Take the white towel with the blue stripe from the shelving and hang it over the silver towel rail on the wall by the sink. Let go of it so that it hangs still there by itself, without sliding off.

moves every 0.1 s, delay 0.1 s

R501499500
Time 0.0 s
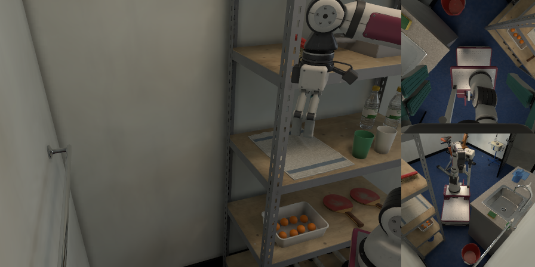C528 R560586419500600501545500589120e641551396

R502498500
R504498502501500500500
R509497505503500500500
R515496509505500501500e513502496
R521495512506499501500e519503496
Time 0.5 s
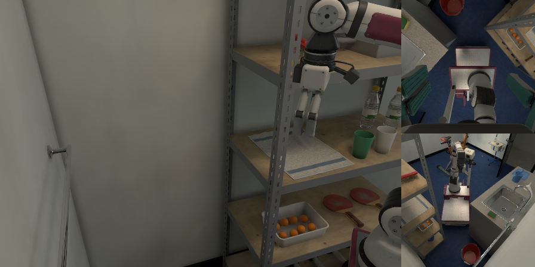C528 R562586420500600503545498589120e642551395

R528495516507499501500e524505495
R533494520508499501500e528506495
R539494523509499501500e533508496
R544495527509499501500e537511499
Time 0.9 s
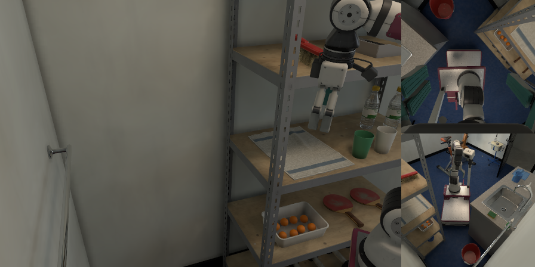C528 R573584427498599513544490589120e652553393

R550497531508499500500e541514503
R555500535507498500500e545516507
R556506538506497500500e548519512
R558513541505496500500e549523518
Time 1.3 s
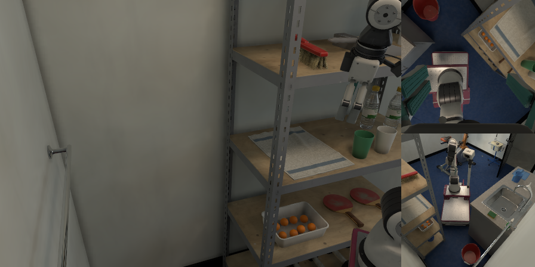C528 R598584442495597525541479589120e676561395

R557520544503495499500e549528525
R555529546501494498500e547531532
R547538546499492498500e543533537
R541547545498490497500e540536541
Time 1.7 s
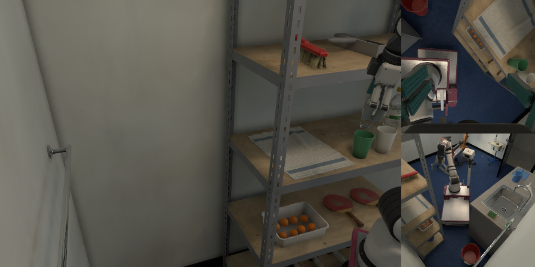C528 R621595461494596527534477591120e696574408

R533555543497489496500e534539546
R524560539496487496500e528541549
R514563533495486496500e521541549
R507565527494484495500e515540549
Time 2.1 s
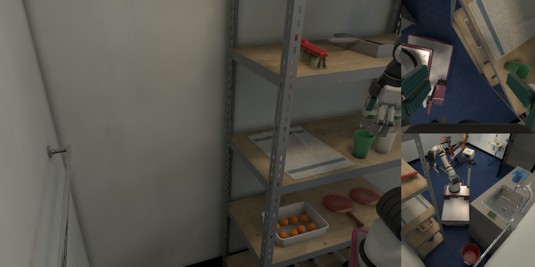C528 R634621480494598519516482597120e710592429

R500564521494483495500e509539548
R494561515494484496500e504538544
R490556509495484497500e500536540
R489550503496485497500e498533535
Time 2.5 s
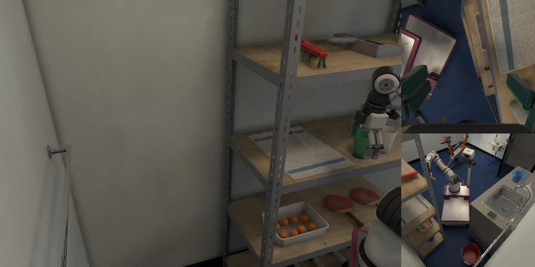C528 R633649488497600508490492599120e712609449

R489542499496486498500e496528530
R489535498497488498500e495524525
R491527497498490498500e495519519
R493518497498493499500e496513513
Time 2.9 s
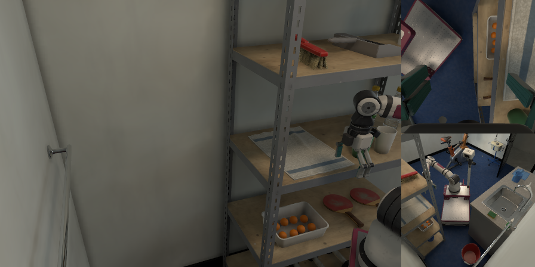C528 R628667489500600502471498596120e710620460

R496510497499496500500
R499503498
R500499499500500500500
hold
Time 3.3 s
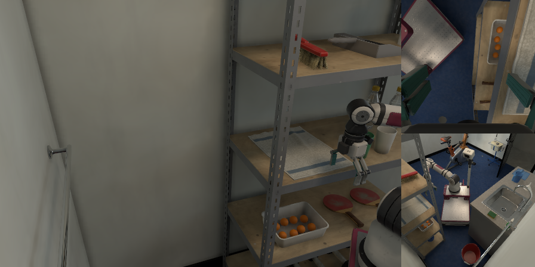C528 R627672488500600500466500594120e709621462

hold
hold
R500499499
R500498498
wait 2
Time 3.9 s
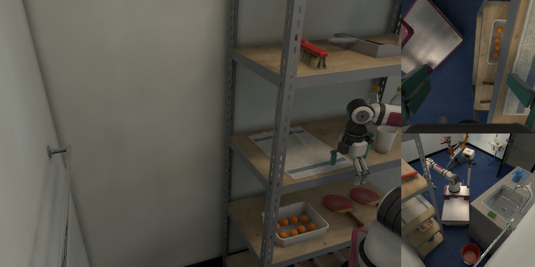C528 R627671488500600500466500594120e709621462

hold
R498499506500500500496e497491500
R495500514500500500489e493481500
R492502522e488474503
R490503529500500500490e483473507
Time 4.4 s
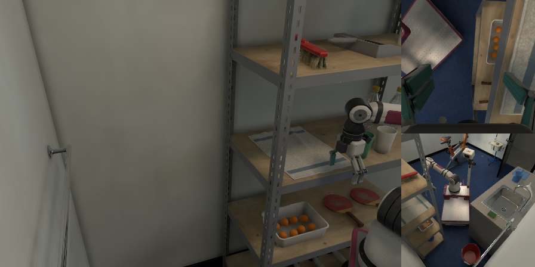C528 R625672492500600500466500594109e706614462

R488503536e480485516
R486503542501500501488e478492521
R485504544e477497523
R485504543501500500492e477503525
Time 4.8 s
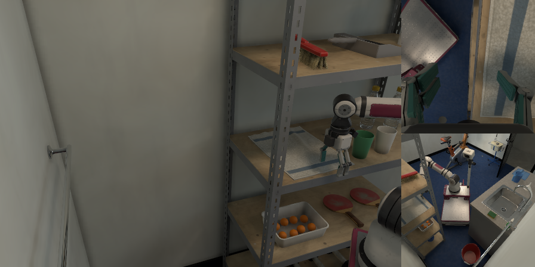C528 R620674509500600499466501594088e697609471

R486503539e479507524
R489502534501500500496
R492502525
R494501517
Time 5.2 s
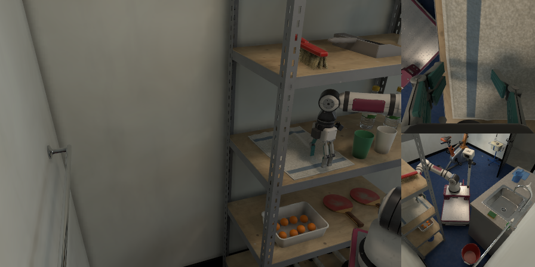C528 R615676525500600499466501594077e688612480

R497499508
R499499502
hold
hold
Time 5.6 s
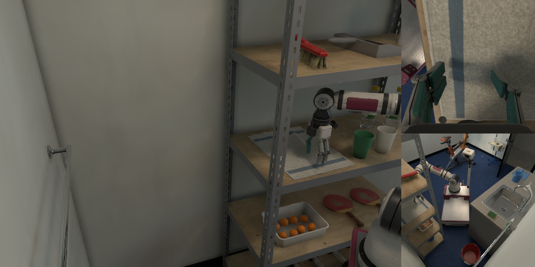C528 R614677529500600499466501594077e687612481

hold
hold
R500497499
hold
hold
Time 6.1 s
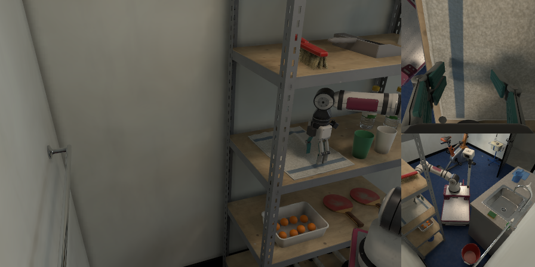C528 R613676529500600500466500594077e687612481

R501498499
hold
hold
R500504500
R500509500e499498500
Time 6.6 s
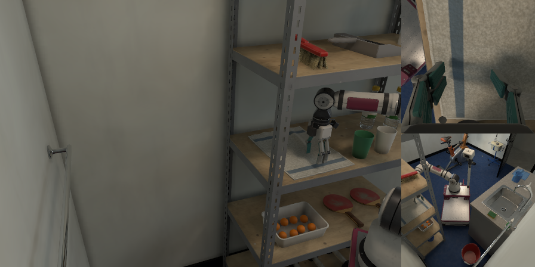C528 R614677529500600500466500594077e687613481

R501511500e498495499
R501510500e499496499
R501511500e500501500
R501509500500500500487
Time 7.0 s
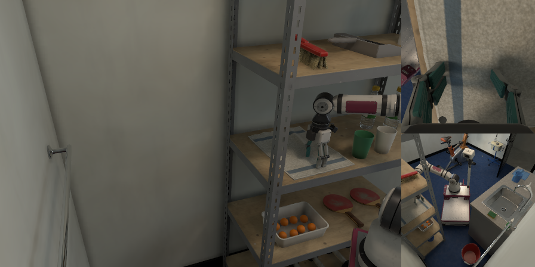C528 R614683529500600500466500594077e686611481

hold
R501501498500500500490
R501502498501500500490
R501502497500500500490
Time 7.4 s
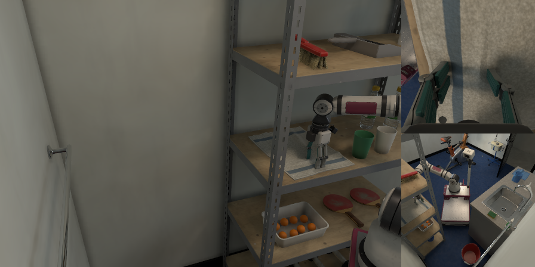C528 R614682529500600500466500594055e687611481

R501502498500500500490
R501502497500500500490
R501502497500500500490
R501502497500500500490
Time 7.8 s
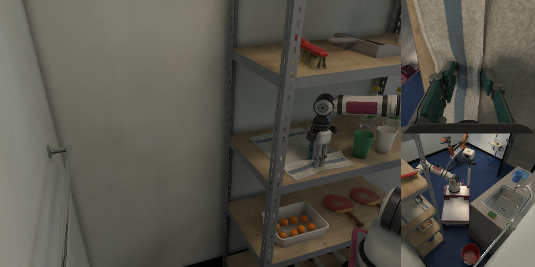C528 R614682529500600500466500594037e687611481

R501503498500500500490
R501503498500500500490
R501504498500500500490
R501504497500500500490
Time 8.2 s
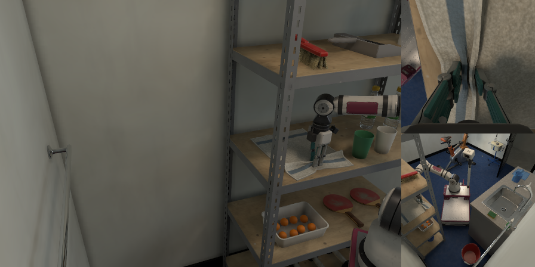C528 R614682528500600500465500594018e687611480

R501504497500500500491
R501504498500500500492
R501503499500500500494
R501503499500501500494
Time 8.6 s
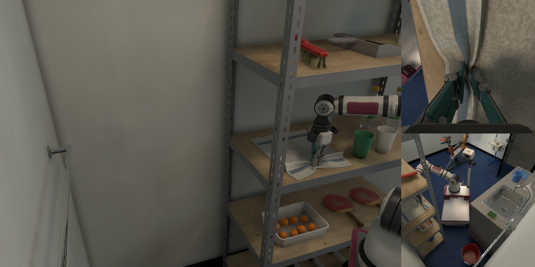C528 R614682528500600500465500594009e687611480

hold
hold
R503499493500500500500
R505494487
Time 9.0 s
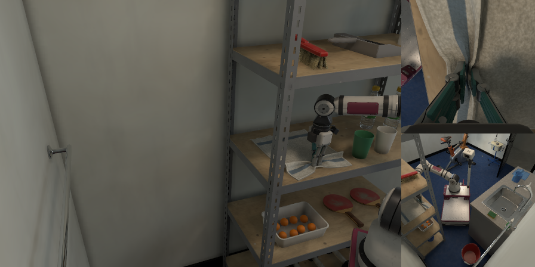C528 R615682527500600500466500594008e688610479

R507487480
R508482474
R511482468
R513483463e519489475
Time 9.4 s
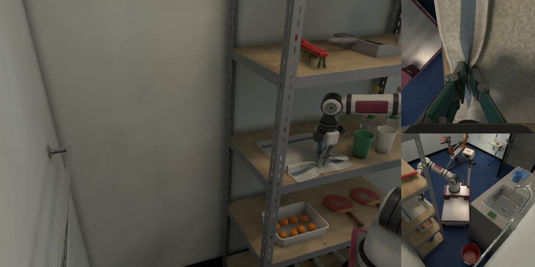C528 R618676516500600500466500594008e693605471

R515483458499499500500
R515484454
R510483452499498500500
R503480451e512488471
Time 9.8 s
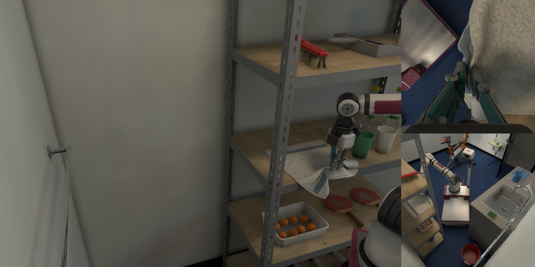C528 R624669497500600501464499593008e702599457

R493476454499498500500e504487480
R485472458499497500500e496483487
R481470462499497500500e491481491
R480468462500496500500e490482492
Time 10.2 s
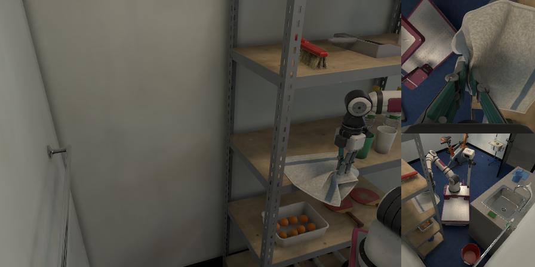C528 R619660481500600501461499592008e702594451

R479467464500496501500e489483493
R478467465500496501500e488483494
R477466467500496501500e486483496
R477464469501495501500e484482498
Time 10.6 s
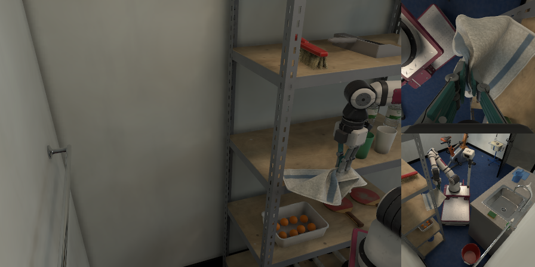C528 R609644464499600503455497589008e695584446

R476463470501495501500e482481499
R474463472501495502500e479481499
R473464474501495502500e477481499
R475466477501495501500e477482499
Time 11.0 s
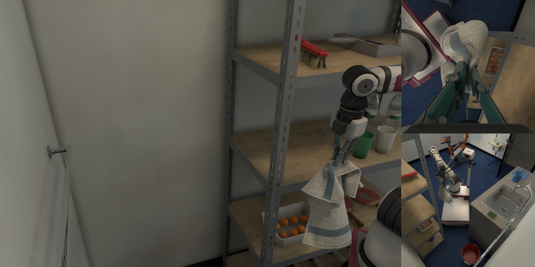C528 R599631453498600505450494586008e689578445

R479471481501496501500
R483478486500497501500
R491488493500498501500
R497495498
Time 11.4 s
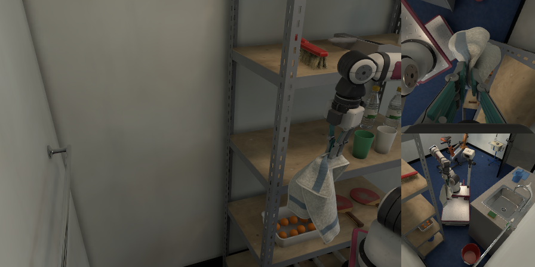C528 R591620446496600506446493584008e680570444

hold
hold
hold
hold
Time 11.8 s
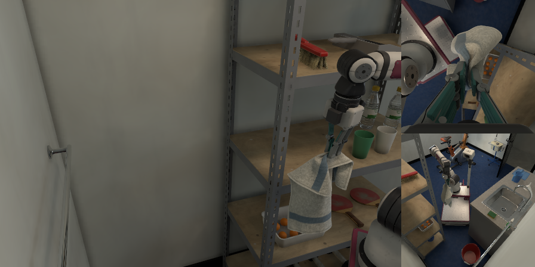C528 R591620446496600506445493584008e680570444

hold
R501499501
hold
hold
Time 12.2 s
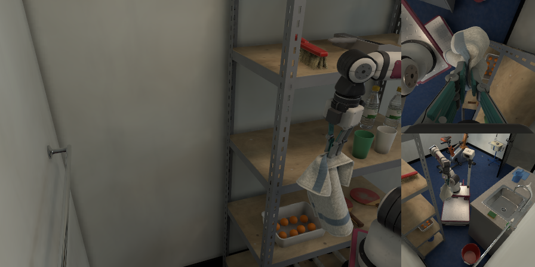C528 R591620447496600506446493584008e680571444

hold
hold
hold
hold
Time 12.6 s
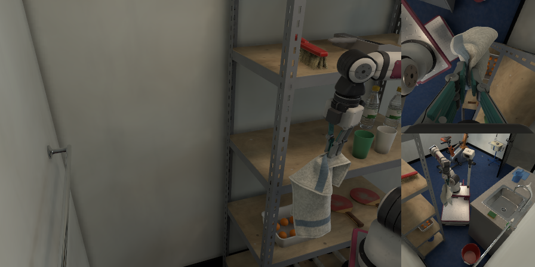C528 R591620447496600506446493584008e680571444

hold
hold
hold
hold
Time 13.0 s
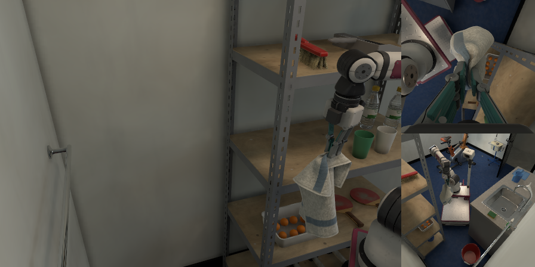C528 R591620447496600506446493584008e680571444

hold
hold
hold
hold
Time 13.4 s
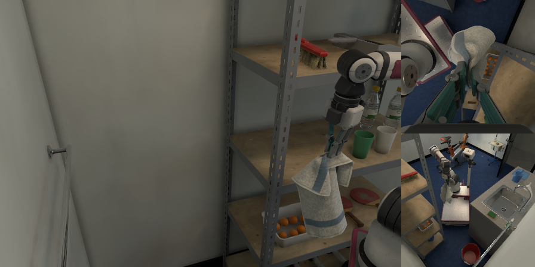C528 R591620447496600506446493584008e680571444

hold
hold
hold
hold
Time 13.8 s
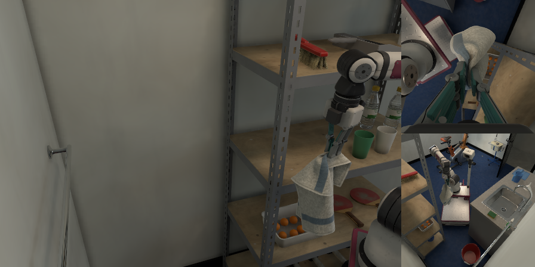C528 R591620447496600506446493584008e680571444

hold
hold
hold
hold
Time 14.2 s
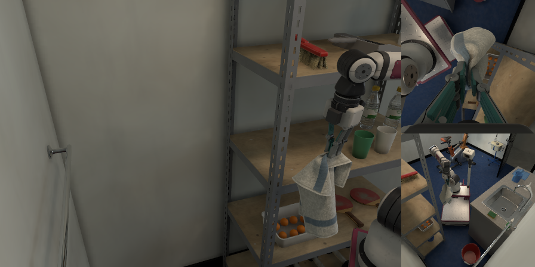C528 R591620447496600506446493584008e680571444

hold
hold
hold
hold
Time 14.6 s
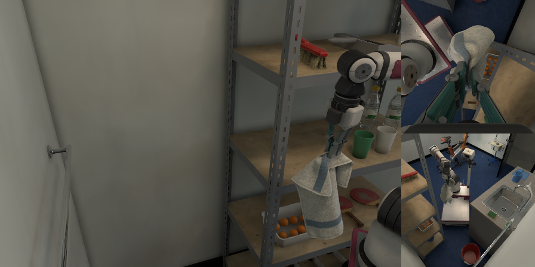C528 R591620447496600506446493584008e680571444

hold
hold
hold
hold
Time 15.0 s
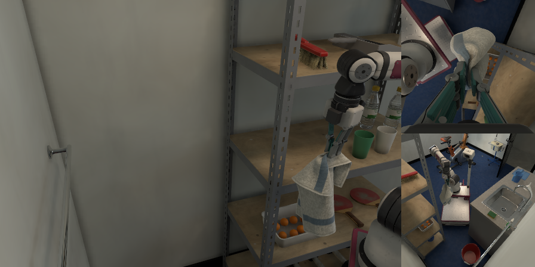C528 R591620447496600506446493584008e680571444

hold
hold
hold
hold
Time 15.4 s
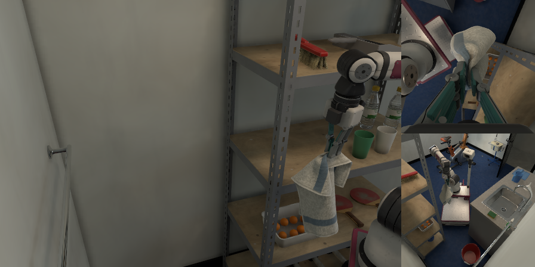C528 R591620447496600506446493584008e680571444

hold
R497495492501499501500
R492490484503498502500
R487485475505497503500
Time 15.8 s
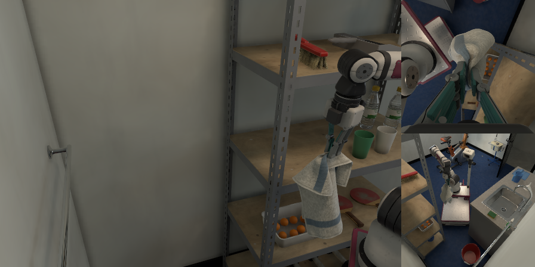C528 R589618444495600508445490583008e679569443

R482482468506496504500e487489493
R478479464507495505500e482487492
R475477462508494506500e479485488
R473477461508494507500e477484486
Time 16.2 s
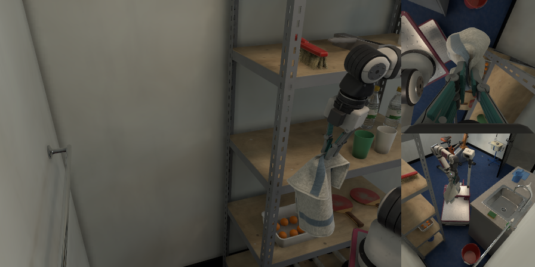C528 R580610429487597518440478577008e671563439

R471476460508494507500e475484484
R470477462508494507500e473485482
R469477464508493507500e473486481
R467476465508493507500e472487481
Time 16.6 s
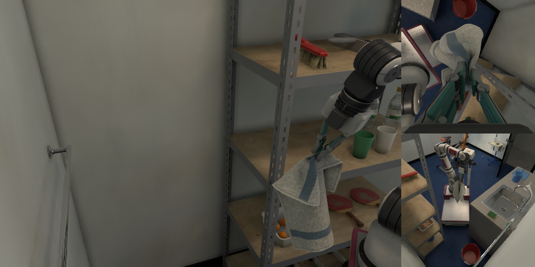C528 R568601414477593528437464569008e662558433

R465476466508493508500
R464476468507492509500
R463476469507492509500
R462476472507492509500
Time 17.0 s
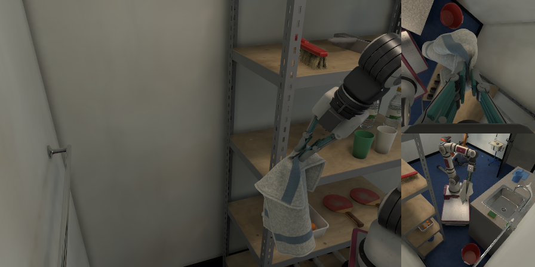C528 R550590398462586535435449556008e646552421

R459476475507491510500
R457475478506489511500
R455475482506488512500
R453476491505487512500
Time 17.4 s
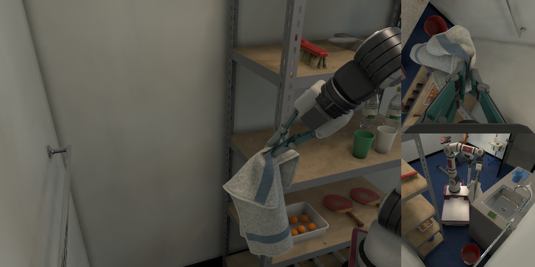C528 R534581389448577536436437543008e638550415

R451478500504487511500
R451480508503488510500
R450482511502489510500
R450483514502489510500
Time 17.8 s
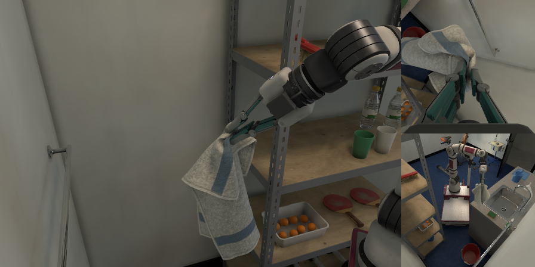C528 R510572389430566529440425527008e629550409

R451484516502490509500
R451486518502490509500
R451487518502490509500
R452487519502490509500
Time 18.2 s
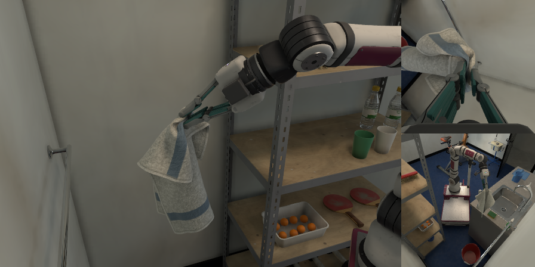C528 R490567395421558521445418518008e622550406

R450488519502490509500
R451489518502490510500
R450490517502490510500
R450490515502490511500
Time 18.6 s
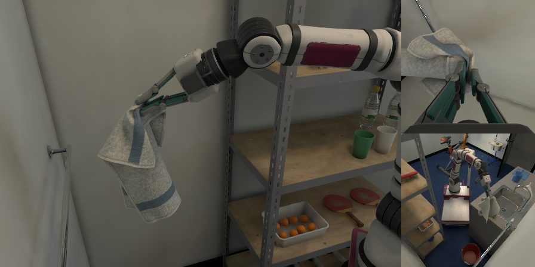C528 R465562402412546508454411506008e605553403

R448492514502490512500e460513504
R450493510501490513500
R453495505501490514500
R456496501500491516500
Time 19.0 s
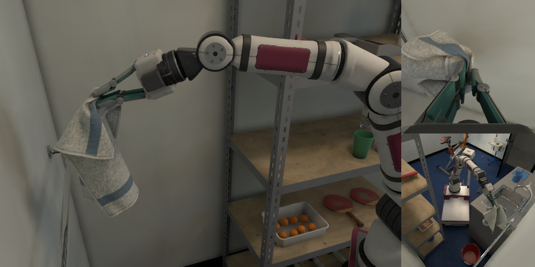C528 R443561405405531495469405498008e586560407

R460497496498491517500
R464496492497492518500
R465496490497493518500
R465497487497494518500
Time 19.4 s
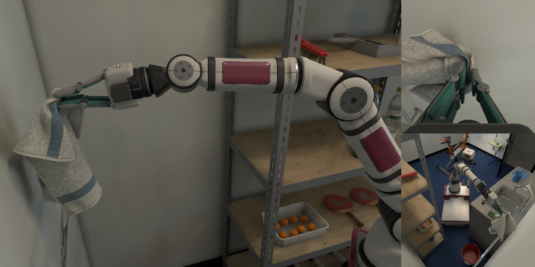C528 R425561401402508483492400499008e572570418

R466496487497494518500
R467498488497495515500
R465503490497497512500
R473516490498498507500
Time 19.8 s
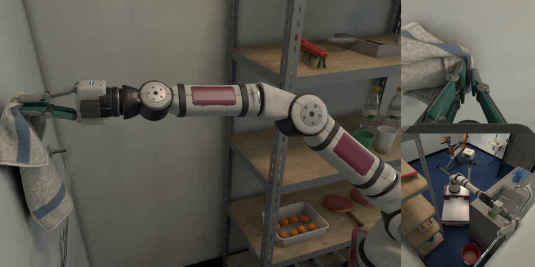C528 R410562396404487476512401503008e553590424

R483529494
R493534497501500498500
R499537498502499492500
R501535498503499487500
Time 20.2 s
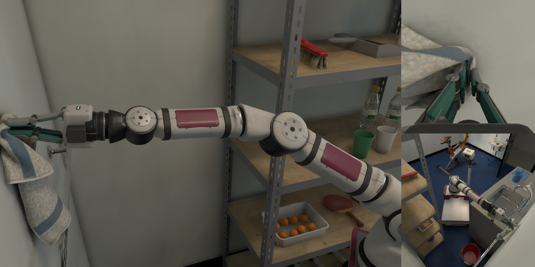C528 R405577395403491476509400502008e549596426

R500535500505499484500
R502535500504499485500
R503539502503499486500
R509540503504500487500
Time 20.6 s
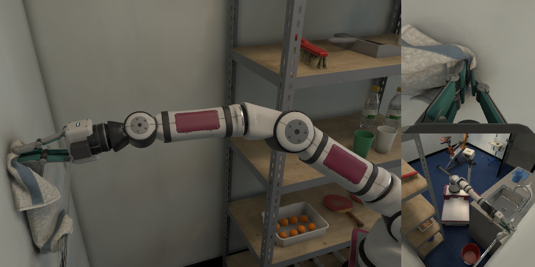C528 R405593395404512474488401497008e550593422

R517535505504500487500
R528526510504499487500e520474500
R536519513503499487500e527469504
R540517514503499489500e529470508
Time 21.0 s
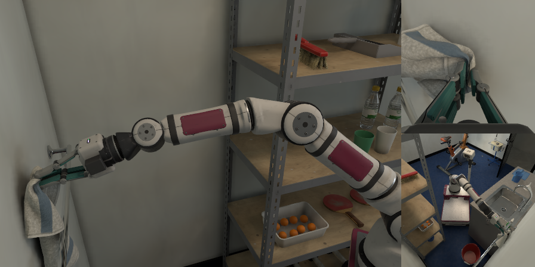C528 R413605397408529474472404492007e555587422

R538521513503499490500e526476510
R535526512503499491500
R533528511502499493500
R530532510502499494500
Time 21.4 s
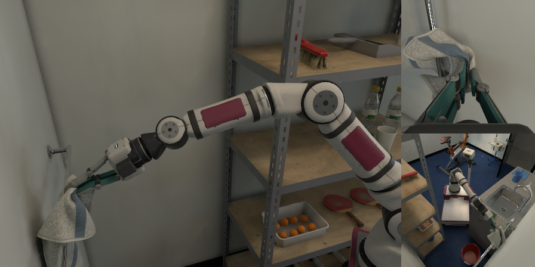C528 R429616402413541475460409488007e567575427

R527533508502499494500
R520535505501500494500
R513535504501500495500
R506534502502499495500
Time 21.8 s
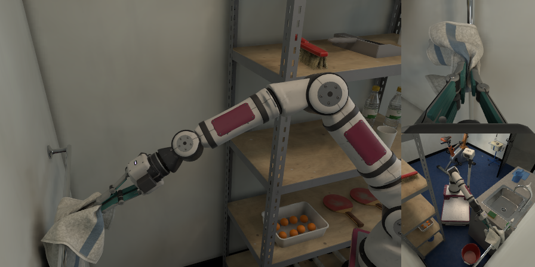C528 R438634406416549475453413486007e571574435

R502533501502499495500
R498532498501499495500
R496532498501500495500
R493530497501500496500
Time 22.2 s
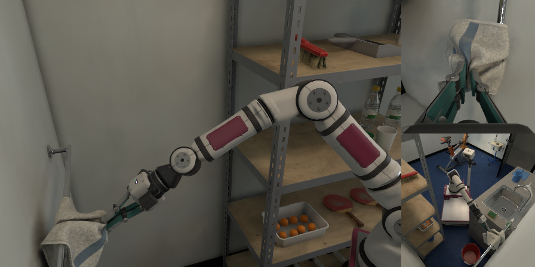C528 R437649406420555475447417484007e565580435

R491528496501500497500
R491522497501500498500
R494514497501500498500
R497507499
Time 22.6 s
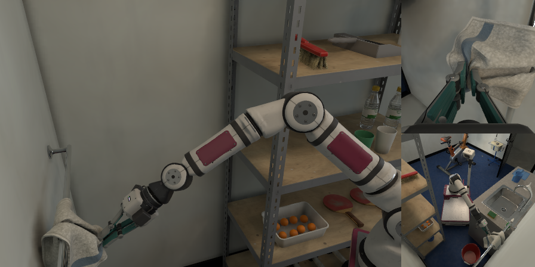C528 R433659404422558476445418483007e559585433

hold
hold
hold
hold
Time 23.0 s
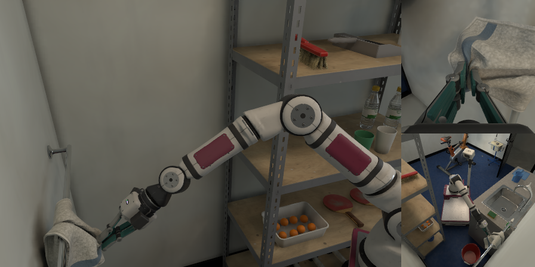C528 R433660404423559476444419483007e558586432

hold
hold
R502497500
hold
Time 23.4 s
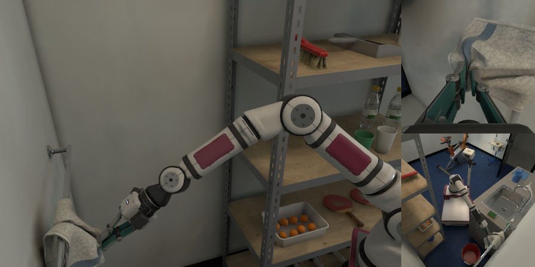C528 R433660404423559476444419483007e558586432

hold
hold
hold
hold
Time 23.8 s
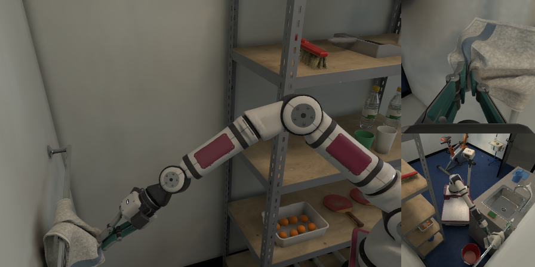C528 R433660404423559476444419483007e558586432

hold
hold
hold
hold
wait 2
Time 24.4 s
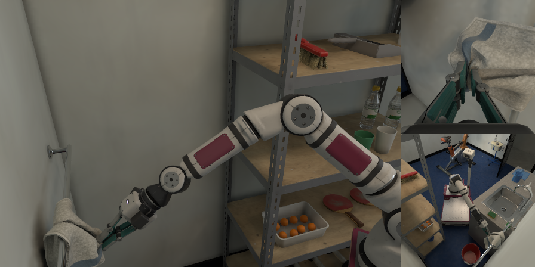C528 R433660404423559476444419483007e558586432

hold
hold
R502497501500500500519
R504496501500500500540
R506494501500500500540
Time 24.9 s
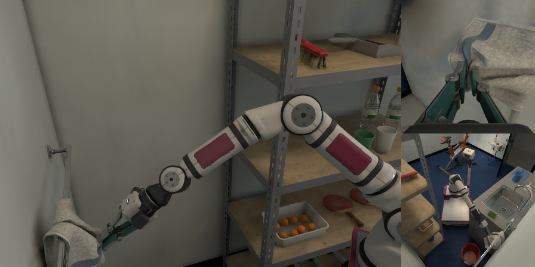C528 R433660404423559476444419483022e559586432

R508493502500500500540
R516491505500500500521
R526487508500500500529
R535484512
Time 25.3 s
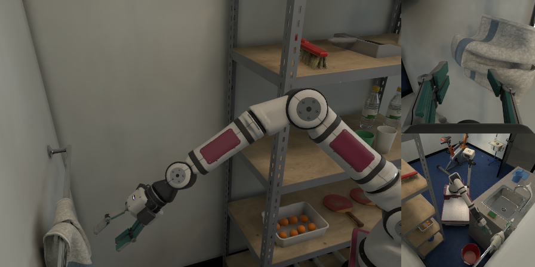C528 R438657406423559476444419483070e561583434

R541483514500500500533
R540484513
R535485511500499500518
R527488509
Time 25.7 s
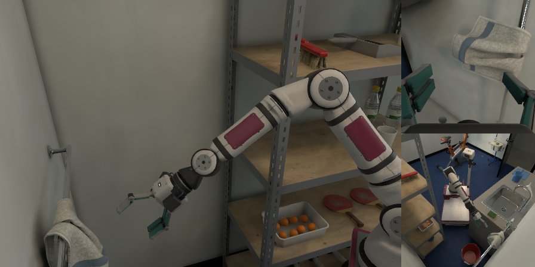C528 R456651411422558476444419483119e578572443

R520491506
R510495502500500499500
R504497501
hold
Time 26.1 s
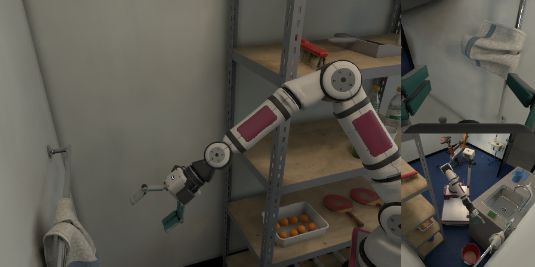C528 R461649413423559476444419483120e583569444

hold
hold
hold
hold
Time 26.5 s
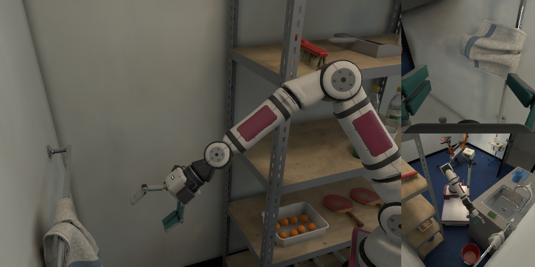C528 R461649413423559476444419483120e583569444

hold
hold
hold
hold
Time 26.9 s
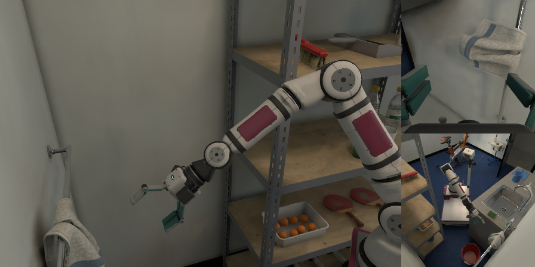C528 R461649413423559476443419483120e583569444

hold
hold
hold
hold
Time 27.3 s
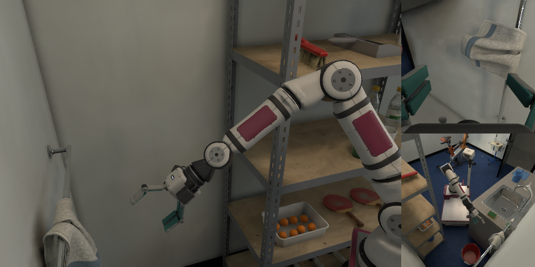C528 R461649413423559476443419483120e583569444

hold
hold
hold
hold
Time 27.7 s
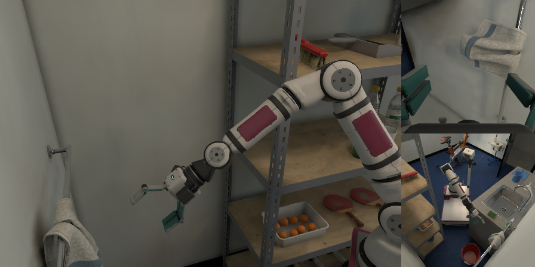C528 R461649413423559476443419483120e583569444

hold
hold
hold
hold
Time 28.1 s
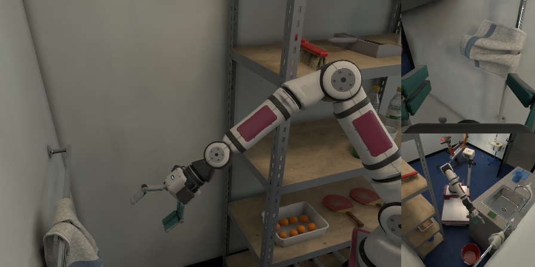C528 R461649413423559476443419483120e583569444

hold
hold
hold
hold
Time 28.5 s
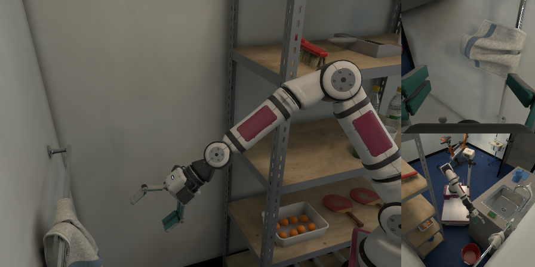C528 R461649413423559476443419483120e583569444

done
